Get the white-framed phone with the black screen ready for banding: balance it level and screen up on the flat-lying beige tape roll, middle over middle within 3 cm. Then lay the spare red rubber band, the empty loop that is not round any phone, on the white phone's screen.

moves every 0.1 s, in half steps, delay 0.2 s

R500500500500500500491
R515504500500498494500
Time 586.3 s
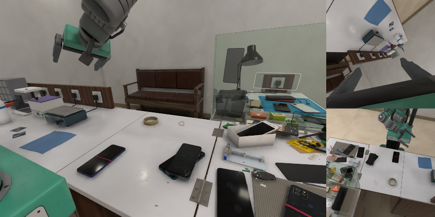C520 R426501384432539562427469440110e431426295

R537512500498496486500
R569522499497494473500
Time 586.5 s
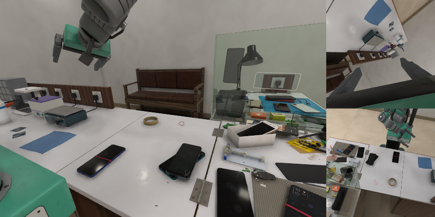C520 R426501384432540562427469440110e431426295

R595532499499492461500
R612536499498490453500
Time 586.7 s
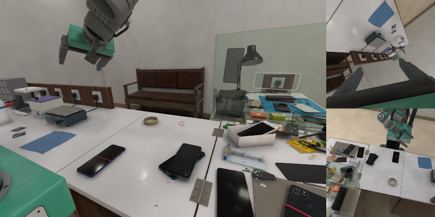C520 R430503384434544561426473439101e432427295

R618536498497490451500
R618536498497490451500
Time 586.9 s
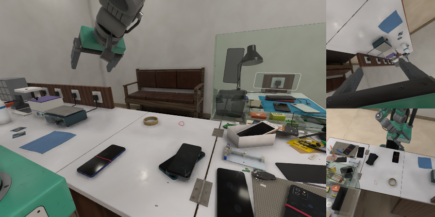C520 R444507384441556558425487435101e435427297

R623536498499492451500
R623536498499492451500
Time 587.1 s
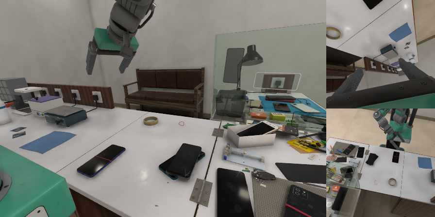C520 R455511384448566555426498433101e437428297

R623536498498492449500
R623536498496490450500
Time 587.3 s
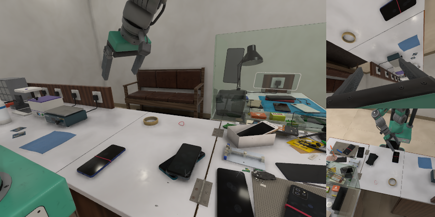C520 R465513384456572554428507431101e438428298

R621534499495490452500
R623534498495490452500
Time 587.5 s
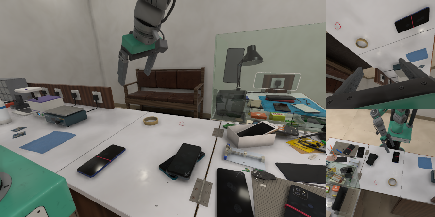C520 R480518383469580552434521428101e440429299

R623536498493490453500
R621536499492490456500
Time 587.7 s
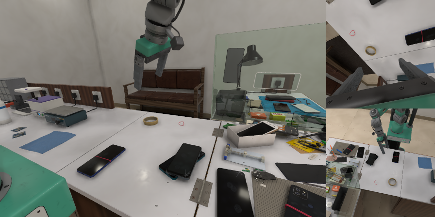C520 R489520383477584550439528426101e441429299

R623534498490488456500
R622534497487488458500
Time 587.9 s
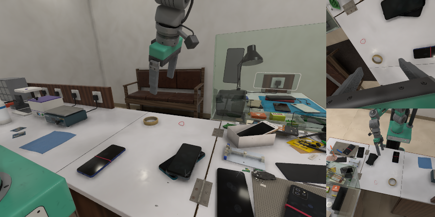C520 R504525383491588547449536422101e444431301

R622534497484488457500
R621536499482488458500
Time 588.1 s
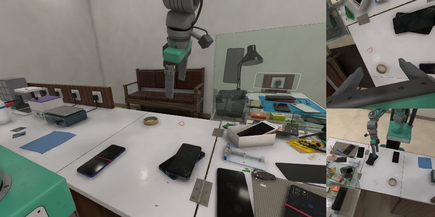C520 R513527383498590544456539419101e446432302

R620536497483488459500
R620536497481486460500
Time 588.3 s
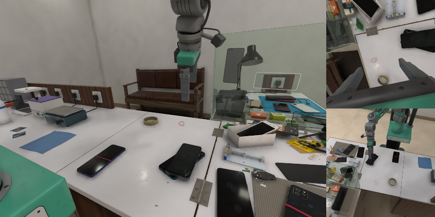C520 R525531382509592539465540415101e449434305

R621538495477486462500
R620538496476488462500
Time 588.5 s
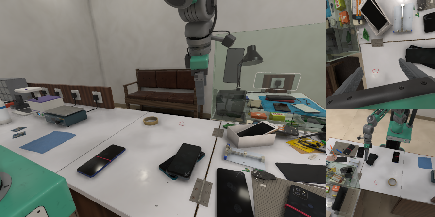C520 R537534382519592535474539412101e453436308

R620536497476488462500
R620536497477488462500
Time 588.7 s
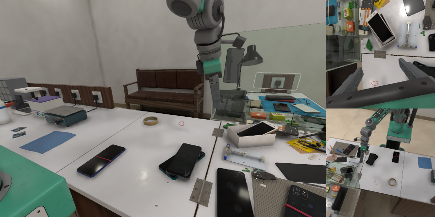C520 R552539381531591527485533407101e459443314

R618538496476486462500
R616542497476486462500
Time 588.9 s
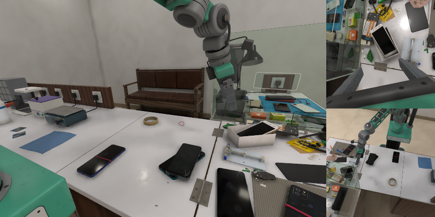C520 R561542381538590522491528404101e462445317

R615544500476488464500
R604546500478490468500
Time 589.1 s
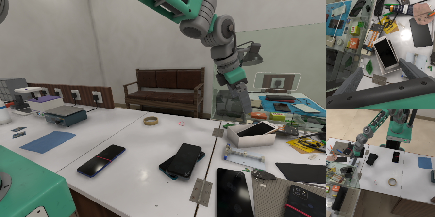C520 R576547381550585516501518402101e469455323

R593550500479490470500
R570548501482492477500
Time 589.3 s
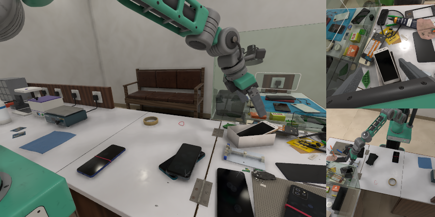C520 R587551380558581512506510401101e473464327

R548542501487496484500
R527526502492498490500
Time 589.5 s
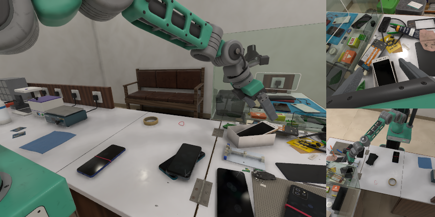C520 R593555380563577509509504400101e475469328

R512514502
hold
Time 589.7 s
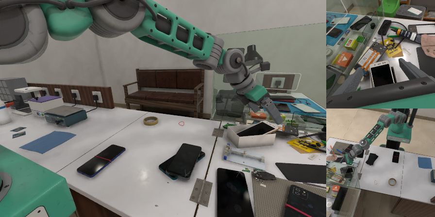C520 R597559380566575507510500401101e478476330

hold
hold
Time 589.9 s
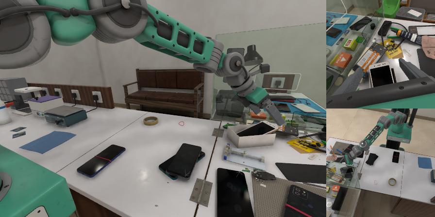C520 R598560380567574506510499401101e478479331

hold
R506514504
R513528510
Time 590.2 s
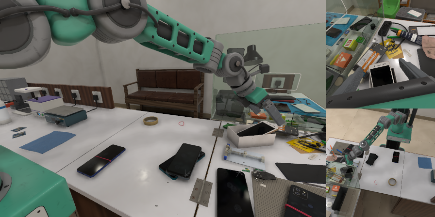C520 R598560380567574506510499401101e478479331

R520540511
R522536510501500497500
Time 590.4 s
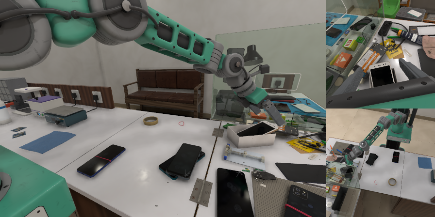C520 R599563381567574506510499401101e479483332

R520532507
R519530505
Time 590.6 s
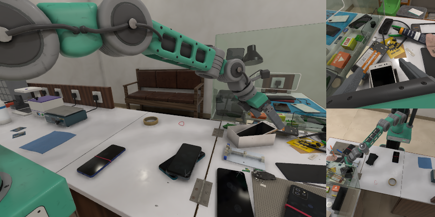C520 R600566382567574506510499401101e480486332

R516522502
R511514500
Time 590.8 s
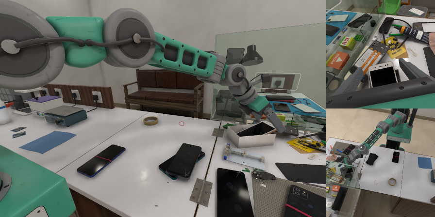C520 R602569383567574506510499401101e481491333

R504506500
R503502501
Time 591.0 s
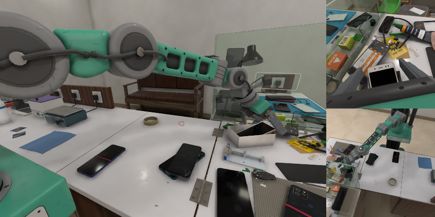C520 R604571383567574506510499401101e482497333

hold
hold
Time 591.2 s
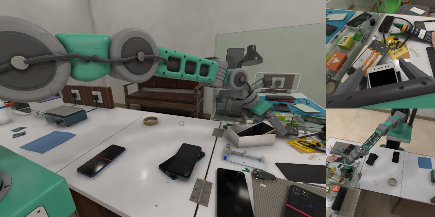C520 R604572383567574506510499401101e482499333

hold
R500500500500500500460
R500500500500500500460
R500500500500500500460
hold
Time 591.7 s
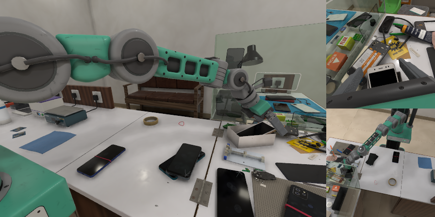C520 R604572383567574506510499401101e482499333

R500500500500500500460
R500500500500500500460
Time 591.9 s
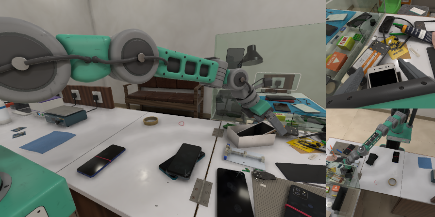C520 R604572383567574506510499401093e482499333

R500500500500500500460
R500500500500500500490
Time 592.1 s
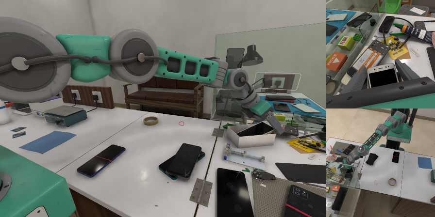C520 R604572383567574506510499401075e482499333

R500492500500500500490
R498476501500500500490
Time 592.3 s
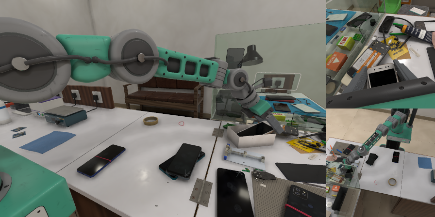C520 R604572383567574506510499401072e482499333

R496454500
R493434499
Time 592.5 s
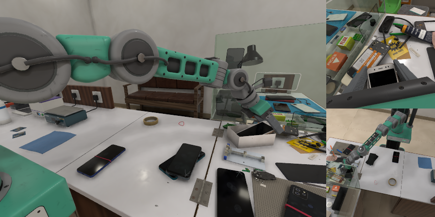C520 R604572383567574506510499401072e482499333

R493432499
R493442499
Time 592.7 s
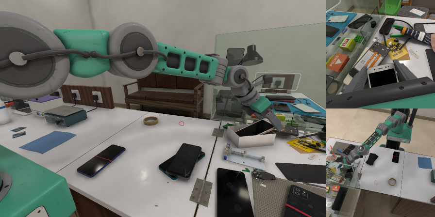C520 R604568383568573506510499401072e482495333

R496462500
hold
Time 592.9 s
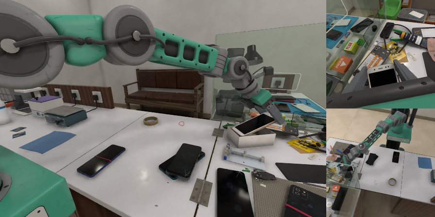C520 R603559383568573506510499401072e480487332

hold
hold
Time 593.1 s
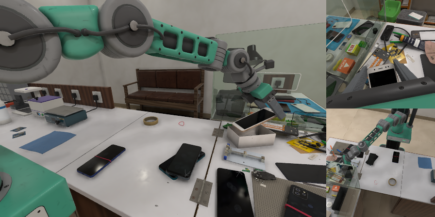C520 R603556383568573506510499401072e480486332

hold
R479500511500492504500
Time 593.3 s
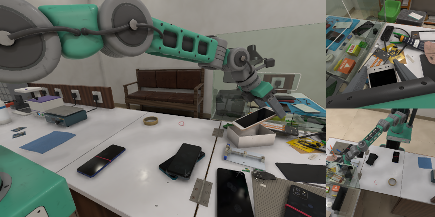C520 R603556383567574506510499401072e480486332

R457504527497486508500
R427504543494478511500
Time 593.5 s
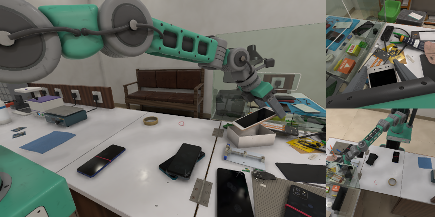C520 R603556383568573506510499401072e480486332

R408510556494472516500
R398510562494468516500
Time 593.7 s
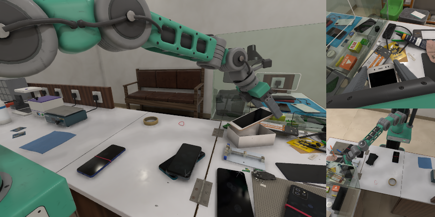C520 R598556386565575510517498401072e478479333

R395512561494470516500
R398514562494472516500
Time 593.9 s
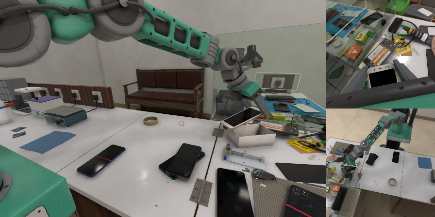C520 R591558391561578513524497403072e476476333

R398516562494472516500
R397516560494472516500
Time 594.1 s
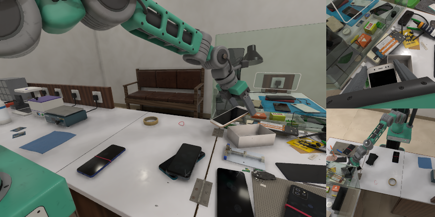C520 R580559397556581517534496406072e473471333

R397518560494474516500
R397520560493474514500
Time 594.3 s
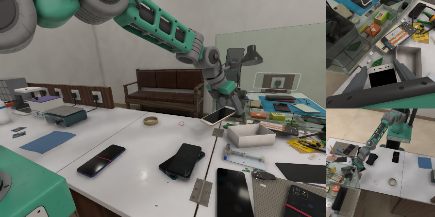C520 R570560403550584521543496410072e470468334

R397520560495476513500
R397522560495476513500
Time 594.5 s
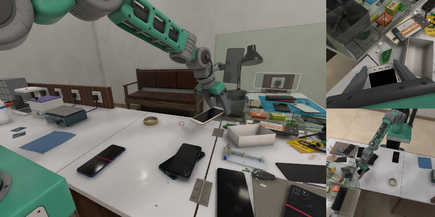C520 R560562409544587523552497414072e467467336

R401520559495478513500
R408522554496480510500
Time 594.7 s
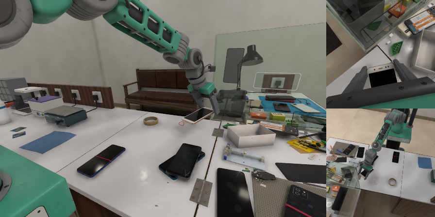C520 R549564415538589525559497419072e464466338

R416520548498482510500
R435514536497486508500
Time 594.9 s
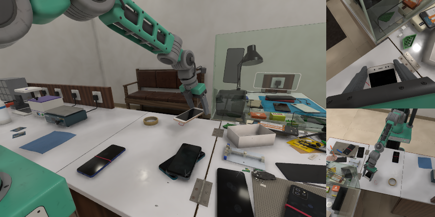C520 R537567423531591526567498425072e460466341

R452510526496490506500
R476506514497494503500
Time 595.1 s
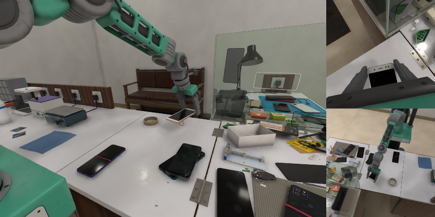C520 R531569426528592527570499428072e459466342

hold
hold
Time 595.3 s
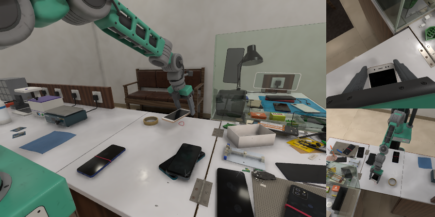C520 R526570430525593526572500431072e458467343

hold
hold
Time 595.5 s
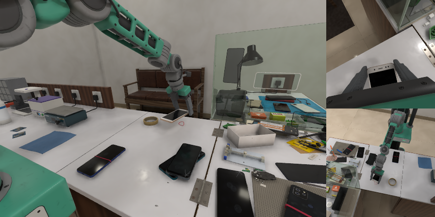C520 R524570430525593526573500432072e458468344

R480500510500496500500
R458500524500490500500
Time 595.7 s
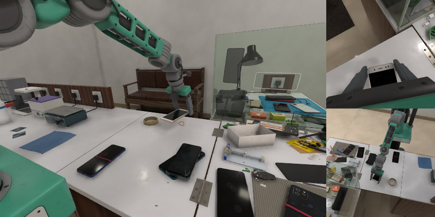C520 R525570430525593527573500432072e458468344

R431502542500482500500
R413504551500476500500
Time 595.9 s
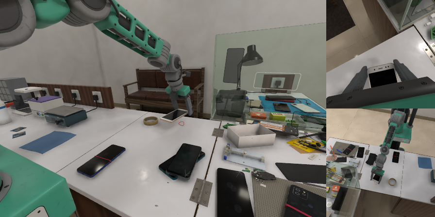C520 R522570432524593527575500433072e458468344

R403506558500474500500
R401506559501474502500
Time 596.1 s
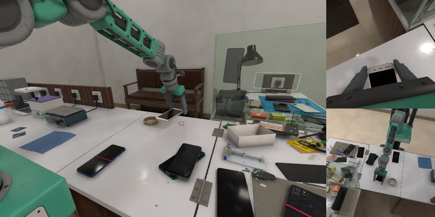C520 R515571436523593529579500438072e455467345

R410506555499476503500
R419510549499478503500
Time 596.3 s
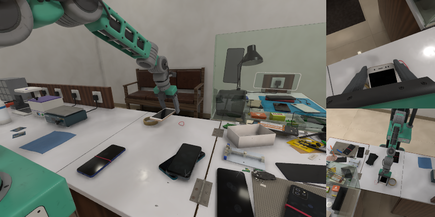C520 R505571442520593531584500446072e452467347

R431514542500482500500
R442520533500484500500
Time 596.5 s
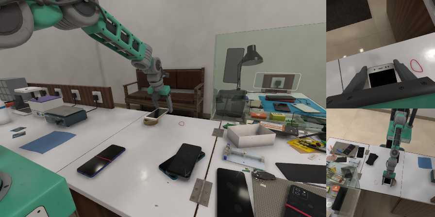C520 R496572448517593532588500453072e449468350

R460528523500490500500
R476534514501494502500
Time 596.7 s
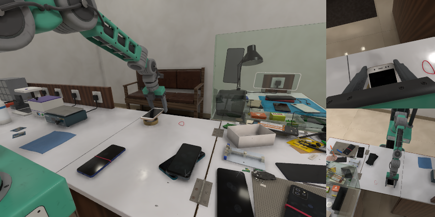C520 R489575452515593533591500459072e446471352

R491532504
R498522501500498500500
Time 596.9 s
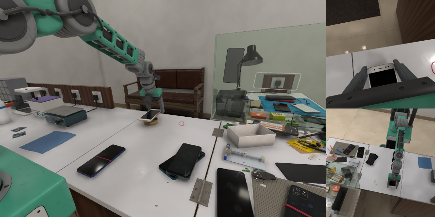C520 R486577454514593533592500461072e445472353

R500512500
hold
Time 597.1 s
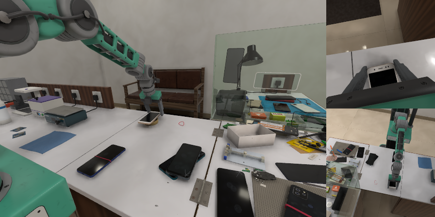C520 R485580454513593534592501462072e445474354

hold
hold
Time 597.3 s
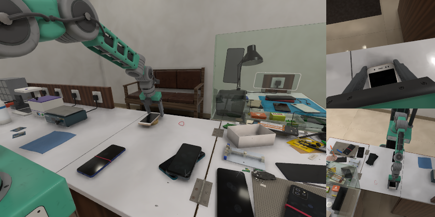C520 R485581454513593534593500462072e445475354

R500500500500500500519
hold
hold
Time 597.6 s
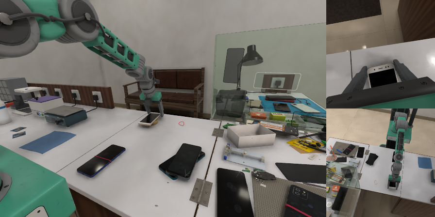C520 R485581454513593534593500462072e445475355

hold
hold
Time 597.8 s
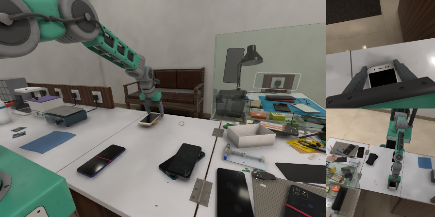C520 R485581454513593534593500462077e445475355

hold
R500490496504500498500
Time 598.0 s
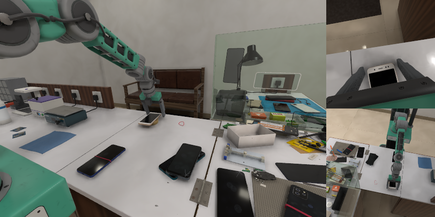C520 R485581454513593534593500462091e445475355

R499472492507500497500
R496456491513500495500
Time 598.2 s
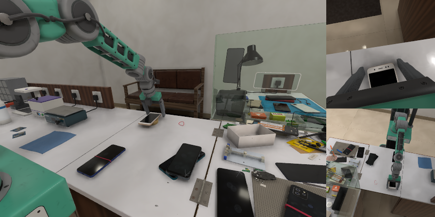C520 R485581454513593534593500462091e445475355

R496452491513500495500
R496464491511500495500
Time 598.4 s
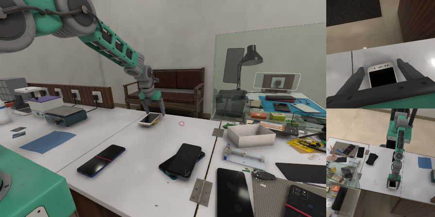C520 R485577453515591538593500462091e444469352

hold
hold
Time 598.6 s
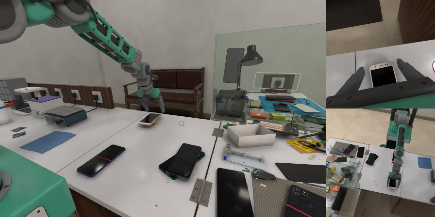C520 R485573452517590541593500462091e443466350

hold
hold
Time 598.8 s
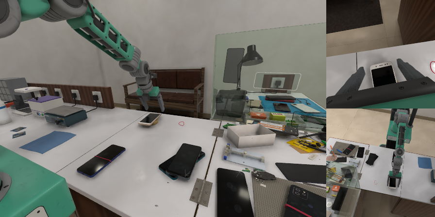C520 R485572452517589543593500462091e443464349

R512496493500508500460
R526496485501516497460
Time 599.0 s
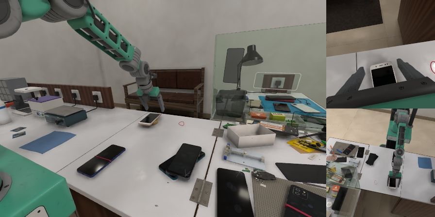C520 R485572452517589543593500462091e443464349

R542494476505526496460
R551494468505532496460
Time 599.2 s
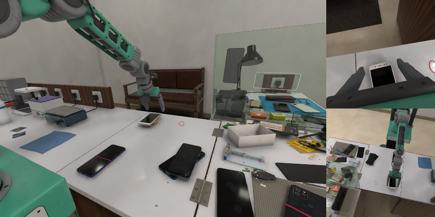C520 R486572451519589542591500459091e443464349

R560494462507536495460
R564496460506536493460
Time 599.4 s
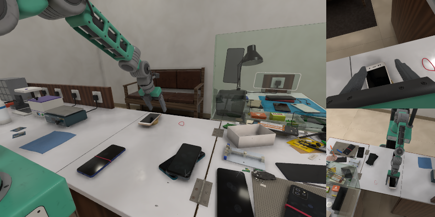C520 R490571449524588542587500451075e443463348

R564502460506536493460
R565504460506536493460
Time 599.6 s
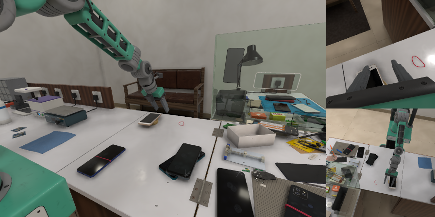C520 R497571445531586540580499440057e443461347

R562508461508532492460
R556508463508530492465
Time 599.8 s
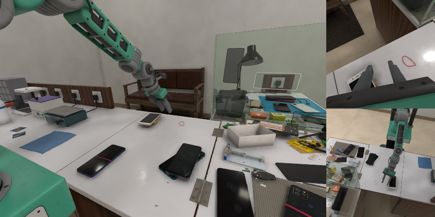C520 R505571440539584537570499429035e444461346

R543508469507524495500
R534506477505518496500
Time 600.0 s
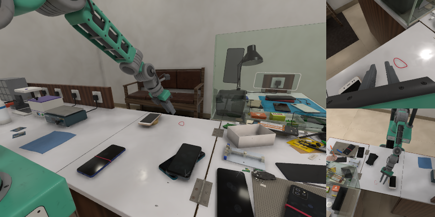C520 R509572437543583536564499423021e444461346

R519504488
hold
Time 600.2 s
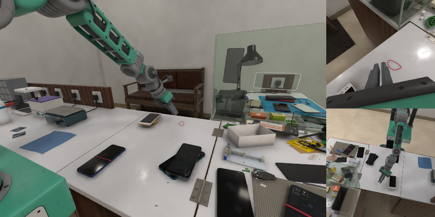C520 R514573434547581534558500418003e445462346

hold
hold
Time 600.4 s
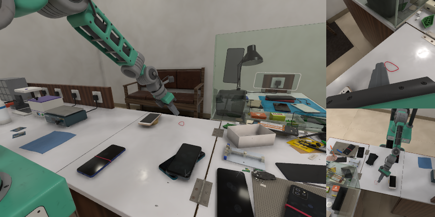C520 R515573433549581533556500417000e445462346

R513506490
R528516480
R533528475
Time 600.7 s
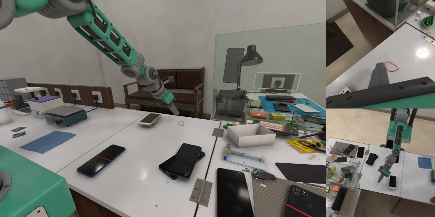C520 R515573433549581533556500417000e445462346

R527534482
R515534489
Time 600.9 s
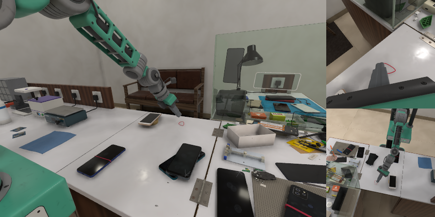C520 R519575430549581533556500417000e447463346

R508530494
R501526497
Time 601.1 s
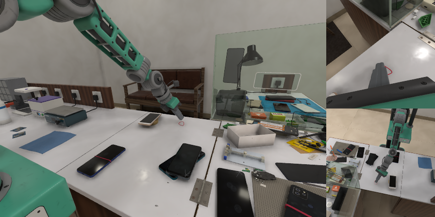C520 R521579429549581533556500417000e449465346

R500518500
R500510500
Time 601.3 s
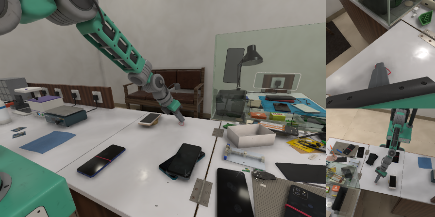C520 R522581428549581533556500417000e450466346

hold
hold
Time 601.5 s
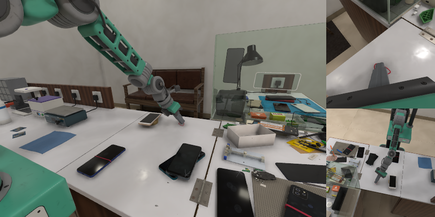C520 R521583428549581533556500417000e450468347

R500502500500500500538
hold
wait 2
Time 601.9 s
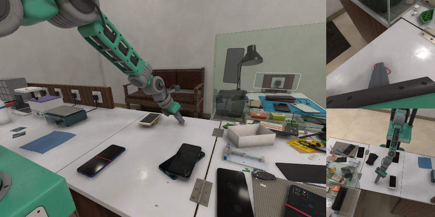C520 R521583428549581533556500417000e450468347

hold
hold
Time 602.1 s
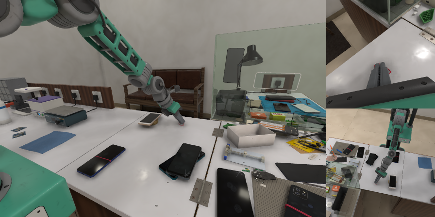C520 R521583429549581533556500417007e450468347

hold
hold
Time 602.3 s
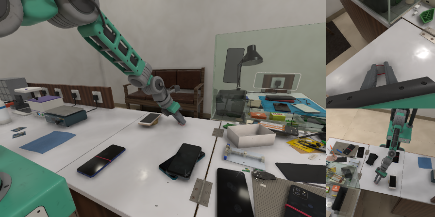C520 R521583429549581533556500417025e450468347

hold
hold
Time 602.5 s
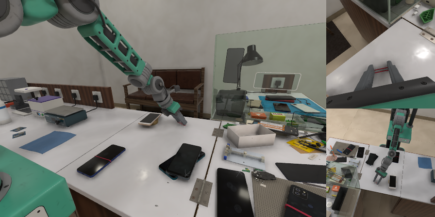C520 R521583428549581533556500417037e450468347

R500496500
R500482500
R494462502
R484444504
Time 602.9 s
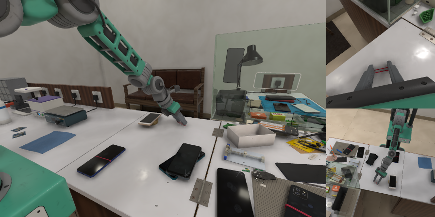C520 R521583428549581533556500417038e450468347

R469444509
R456454514
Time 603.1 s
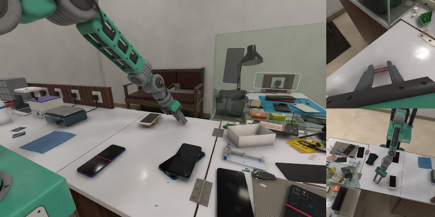C520 R521580428549581533556500417038e449466346

R448468515
R455480512
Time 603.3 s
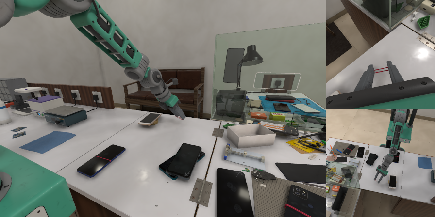C520 R519574429549580533556500417038e447462344

R471490508
R486496504
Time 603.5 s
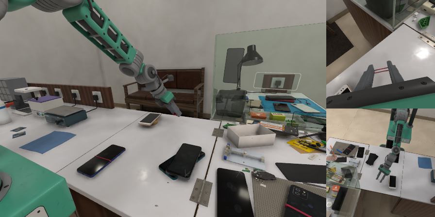C520 R513570431549581533556500417038e444459344

hold
hold
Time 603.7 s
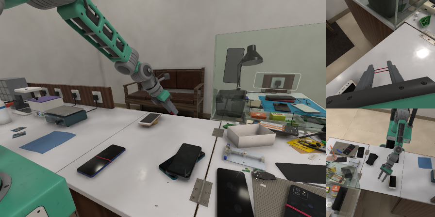C520 R510569431549581533556500417038e442458344

hold
R484500504500498500500
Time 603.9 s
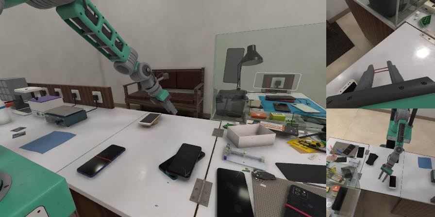C520 R509569432549581533556500417038e442458344

R463498509500496500500
R434496514500492500500
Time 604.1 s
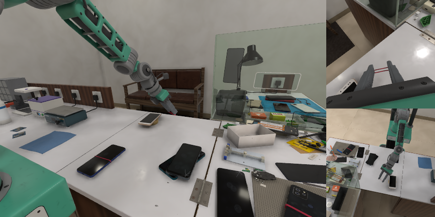C520 R509569432549581533556500417038e442458344

R419496519498490501500
R413496521498490501500
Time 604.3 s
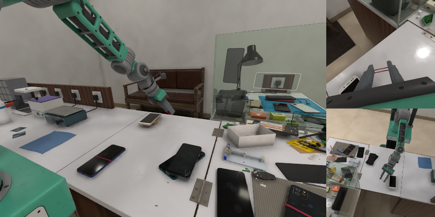C520 R505569433548581534557500418038e440457344

R417500519500490500500
R426510516500490500500
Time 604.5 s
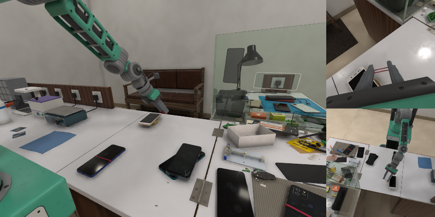C520 R496568435547581536560500420038e437456344

R441516514500492500500
R458528509
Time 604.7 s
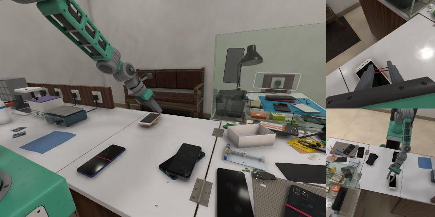C520 R488568437546581537563500422038e433455344

R476532506501498502500
R490530502501498502500
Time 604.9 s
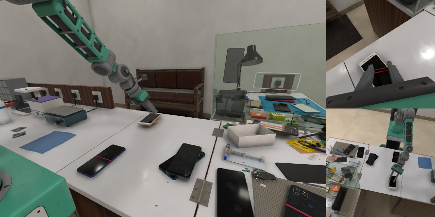C520 R481571438545581538565500424038e430456346

R496522502
R500512500
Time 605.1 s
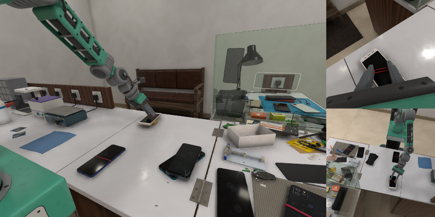C520 R480574439544581538565500424038e430457346

hold
hold
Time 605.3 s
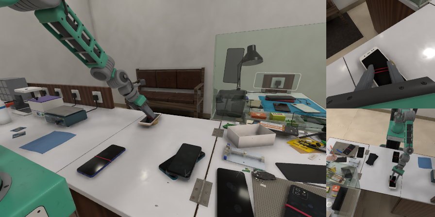C520 R480576439544581539566500425038e430458347

R500500500
hold
R500500500500500500490
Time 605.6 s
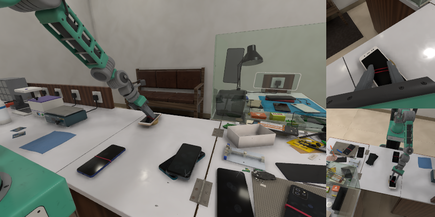C520 R480576439544581539566500425038e430458347

R500500500500500500490
R500500500500500500490
hold
R500500500500500500490
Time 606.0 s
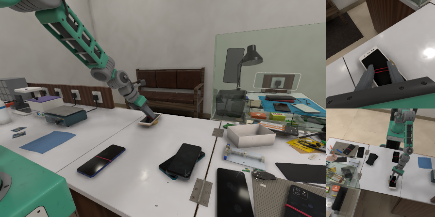C520 R480576439544581539566500425035e430458347

R500500500500500500490
R500500500500500500490
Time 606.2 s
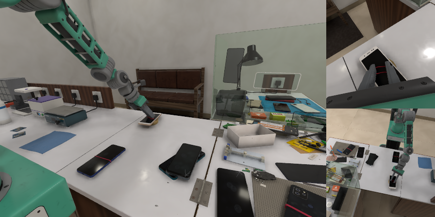C520 R480576439544581539566500425028e430458347

R500500500500500500490
hold
R500500500500500500490
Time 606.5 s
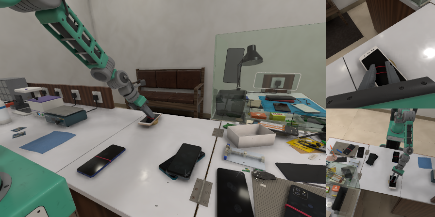C520 R480576439544581539566500425028e430459347

R500500500500500500491
R500500500500500500491
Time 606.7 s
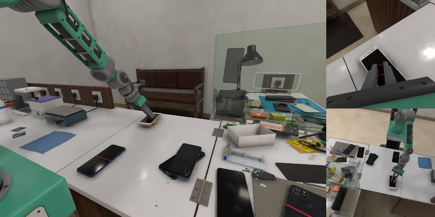C520 R480576439544581539566500425018e430459347

R500500500500500500491
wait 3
R500500500500500500495
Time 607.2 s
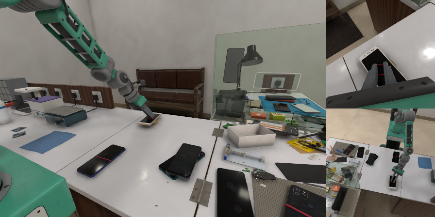C520 R480576439544581539566500425017e430459347

R500500500500500500493
hold
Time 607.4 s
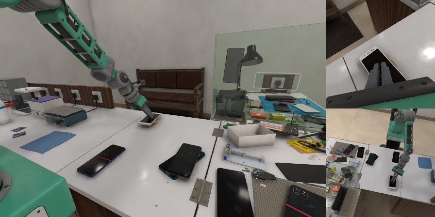C520 R480576439544581539566500425003e430459347

hold
R500492500
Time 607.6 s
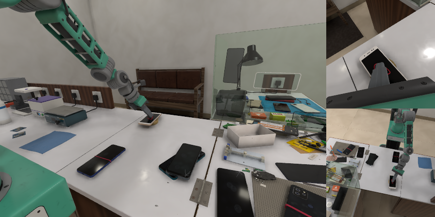C520 R480576439544581539566500425000e430459347

R499482498
R499474498
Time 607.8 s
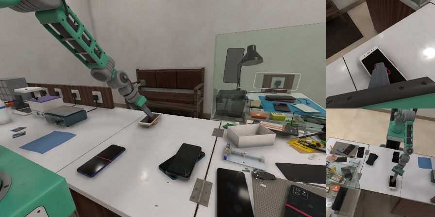C520 R480576439544581539566500425000e430459347

R499474498
R499478498
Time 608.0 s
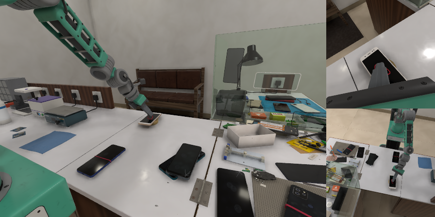C520 R480574439544581539566500425000e430458347

hold
hold
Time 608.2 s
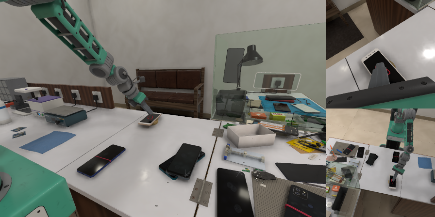C520 R480571438544581539566500425000e429456346

hold
hold
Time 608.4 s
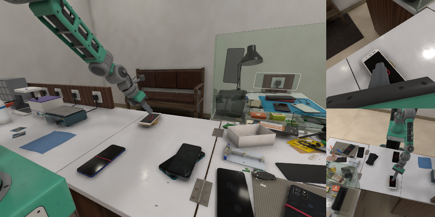C520 R480570438544581539566500425000e429455345

R497486497500500500540
R490470491500500500540
R481448486500500500540
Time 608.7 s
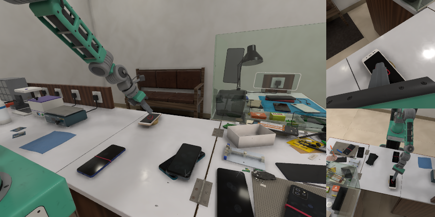C520 R480570438544581539566500425000e429455345

R477438481499500498540
R476432480499500498540
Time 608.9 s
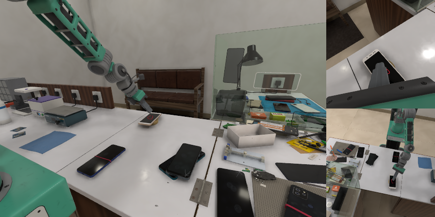C520 R478566437544581539566500425000e428451342

R476434480500500500540
R480444482500500500540
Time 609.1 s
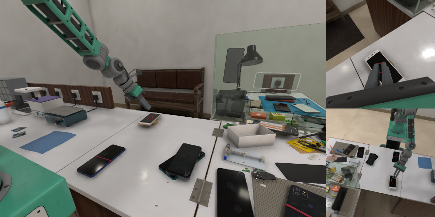C520 R476560435545581539566500425017e426447338

R486458486498500501539
R492478492
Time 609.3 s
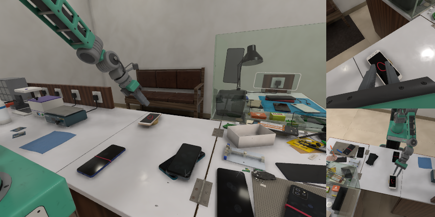C520 R474555434545580539566500425031e425445336

hold
hold
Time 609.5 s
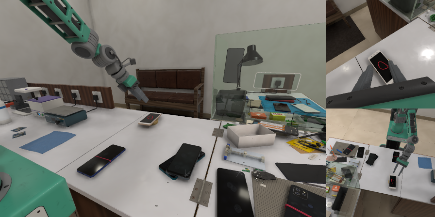C520 R472549432544581539566500425053e424442332

hold
hold
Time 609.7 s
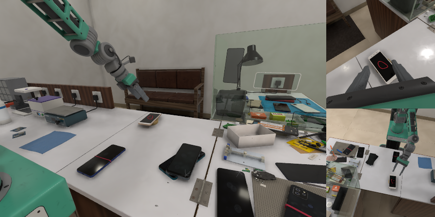C520 R472549432544581539566500425067e424442332

hold
hold
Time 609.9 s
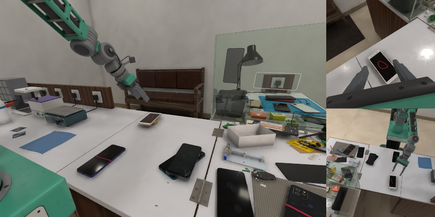C520 R472549432544581539566500425070e424442332

hold
hold
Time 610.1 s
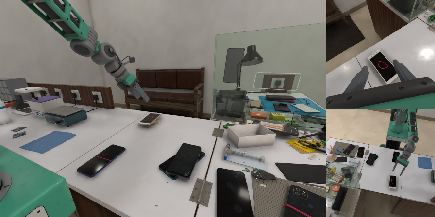C520 R472549432544581539566500425070e424442332

hold
hold
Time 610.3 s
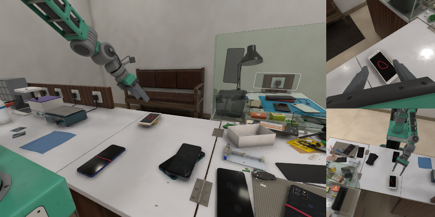C520 R472549432544581539566500425070e424442332

hold
hold
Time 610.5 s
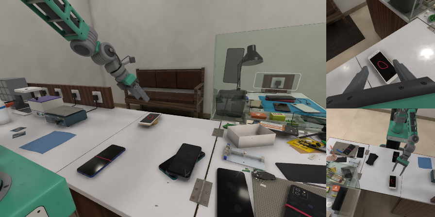C520 R472549432544581539566500425070e424442332

done
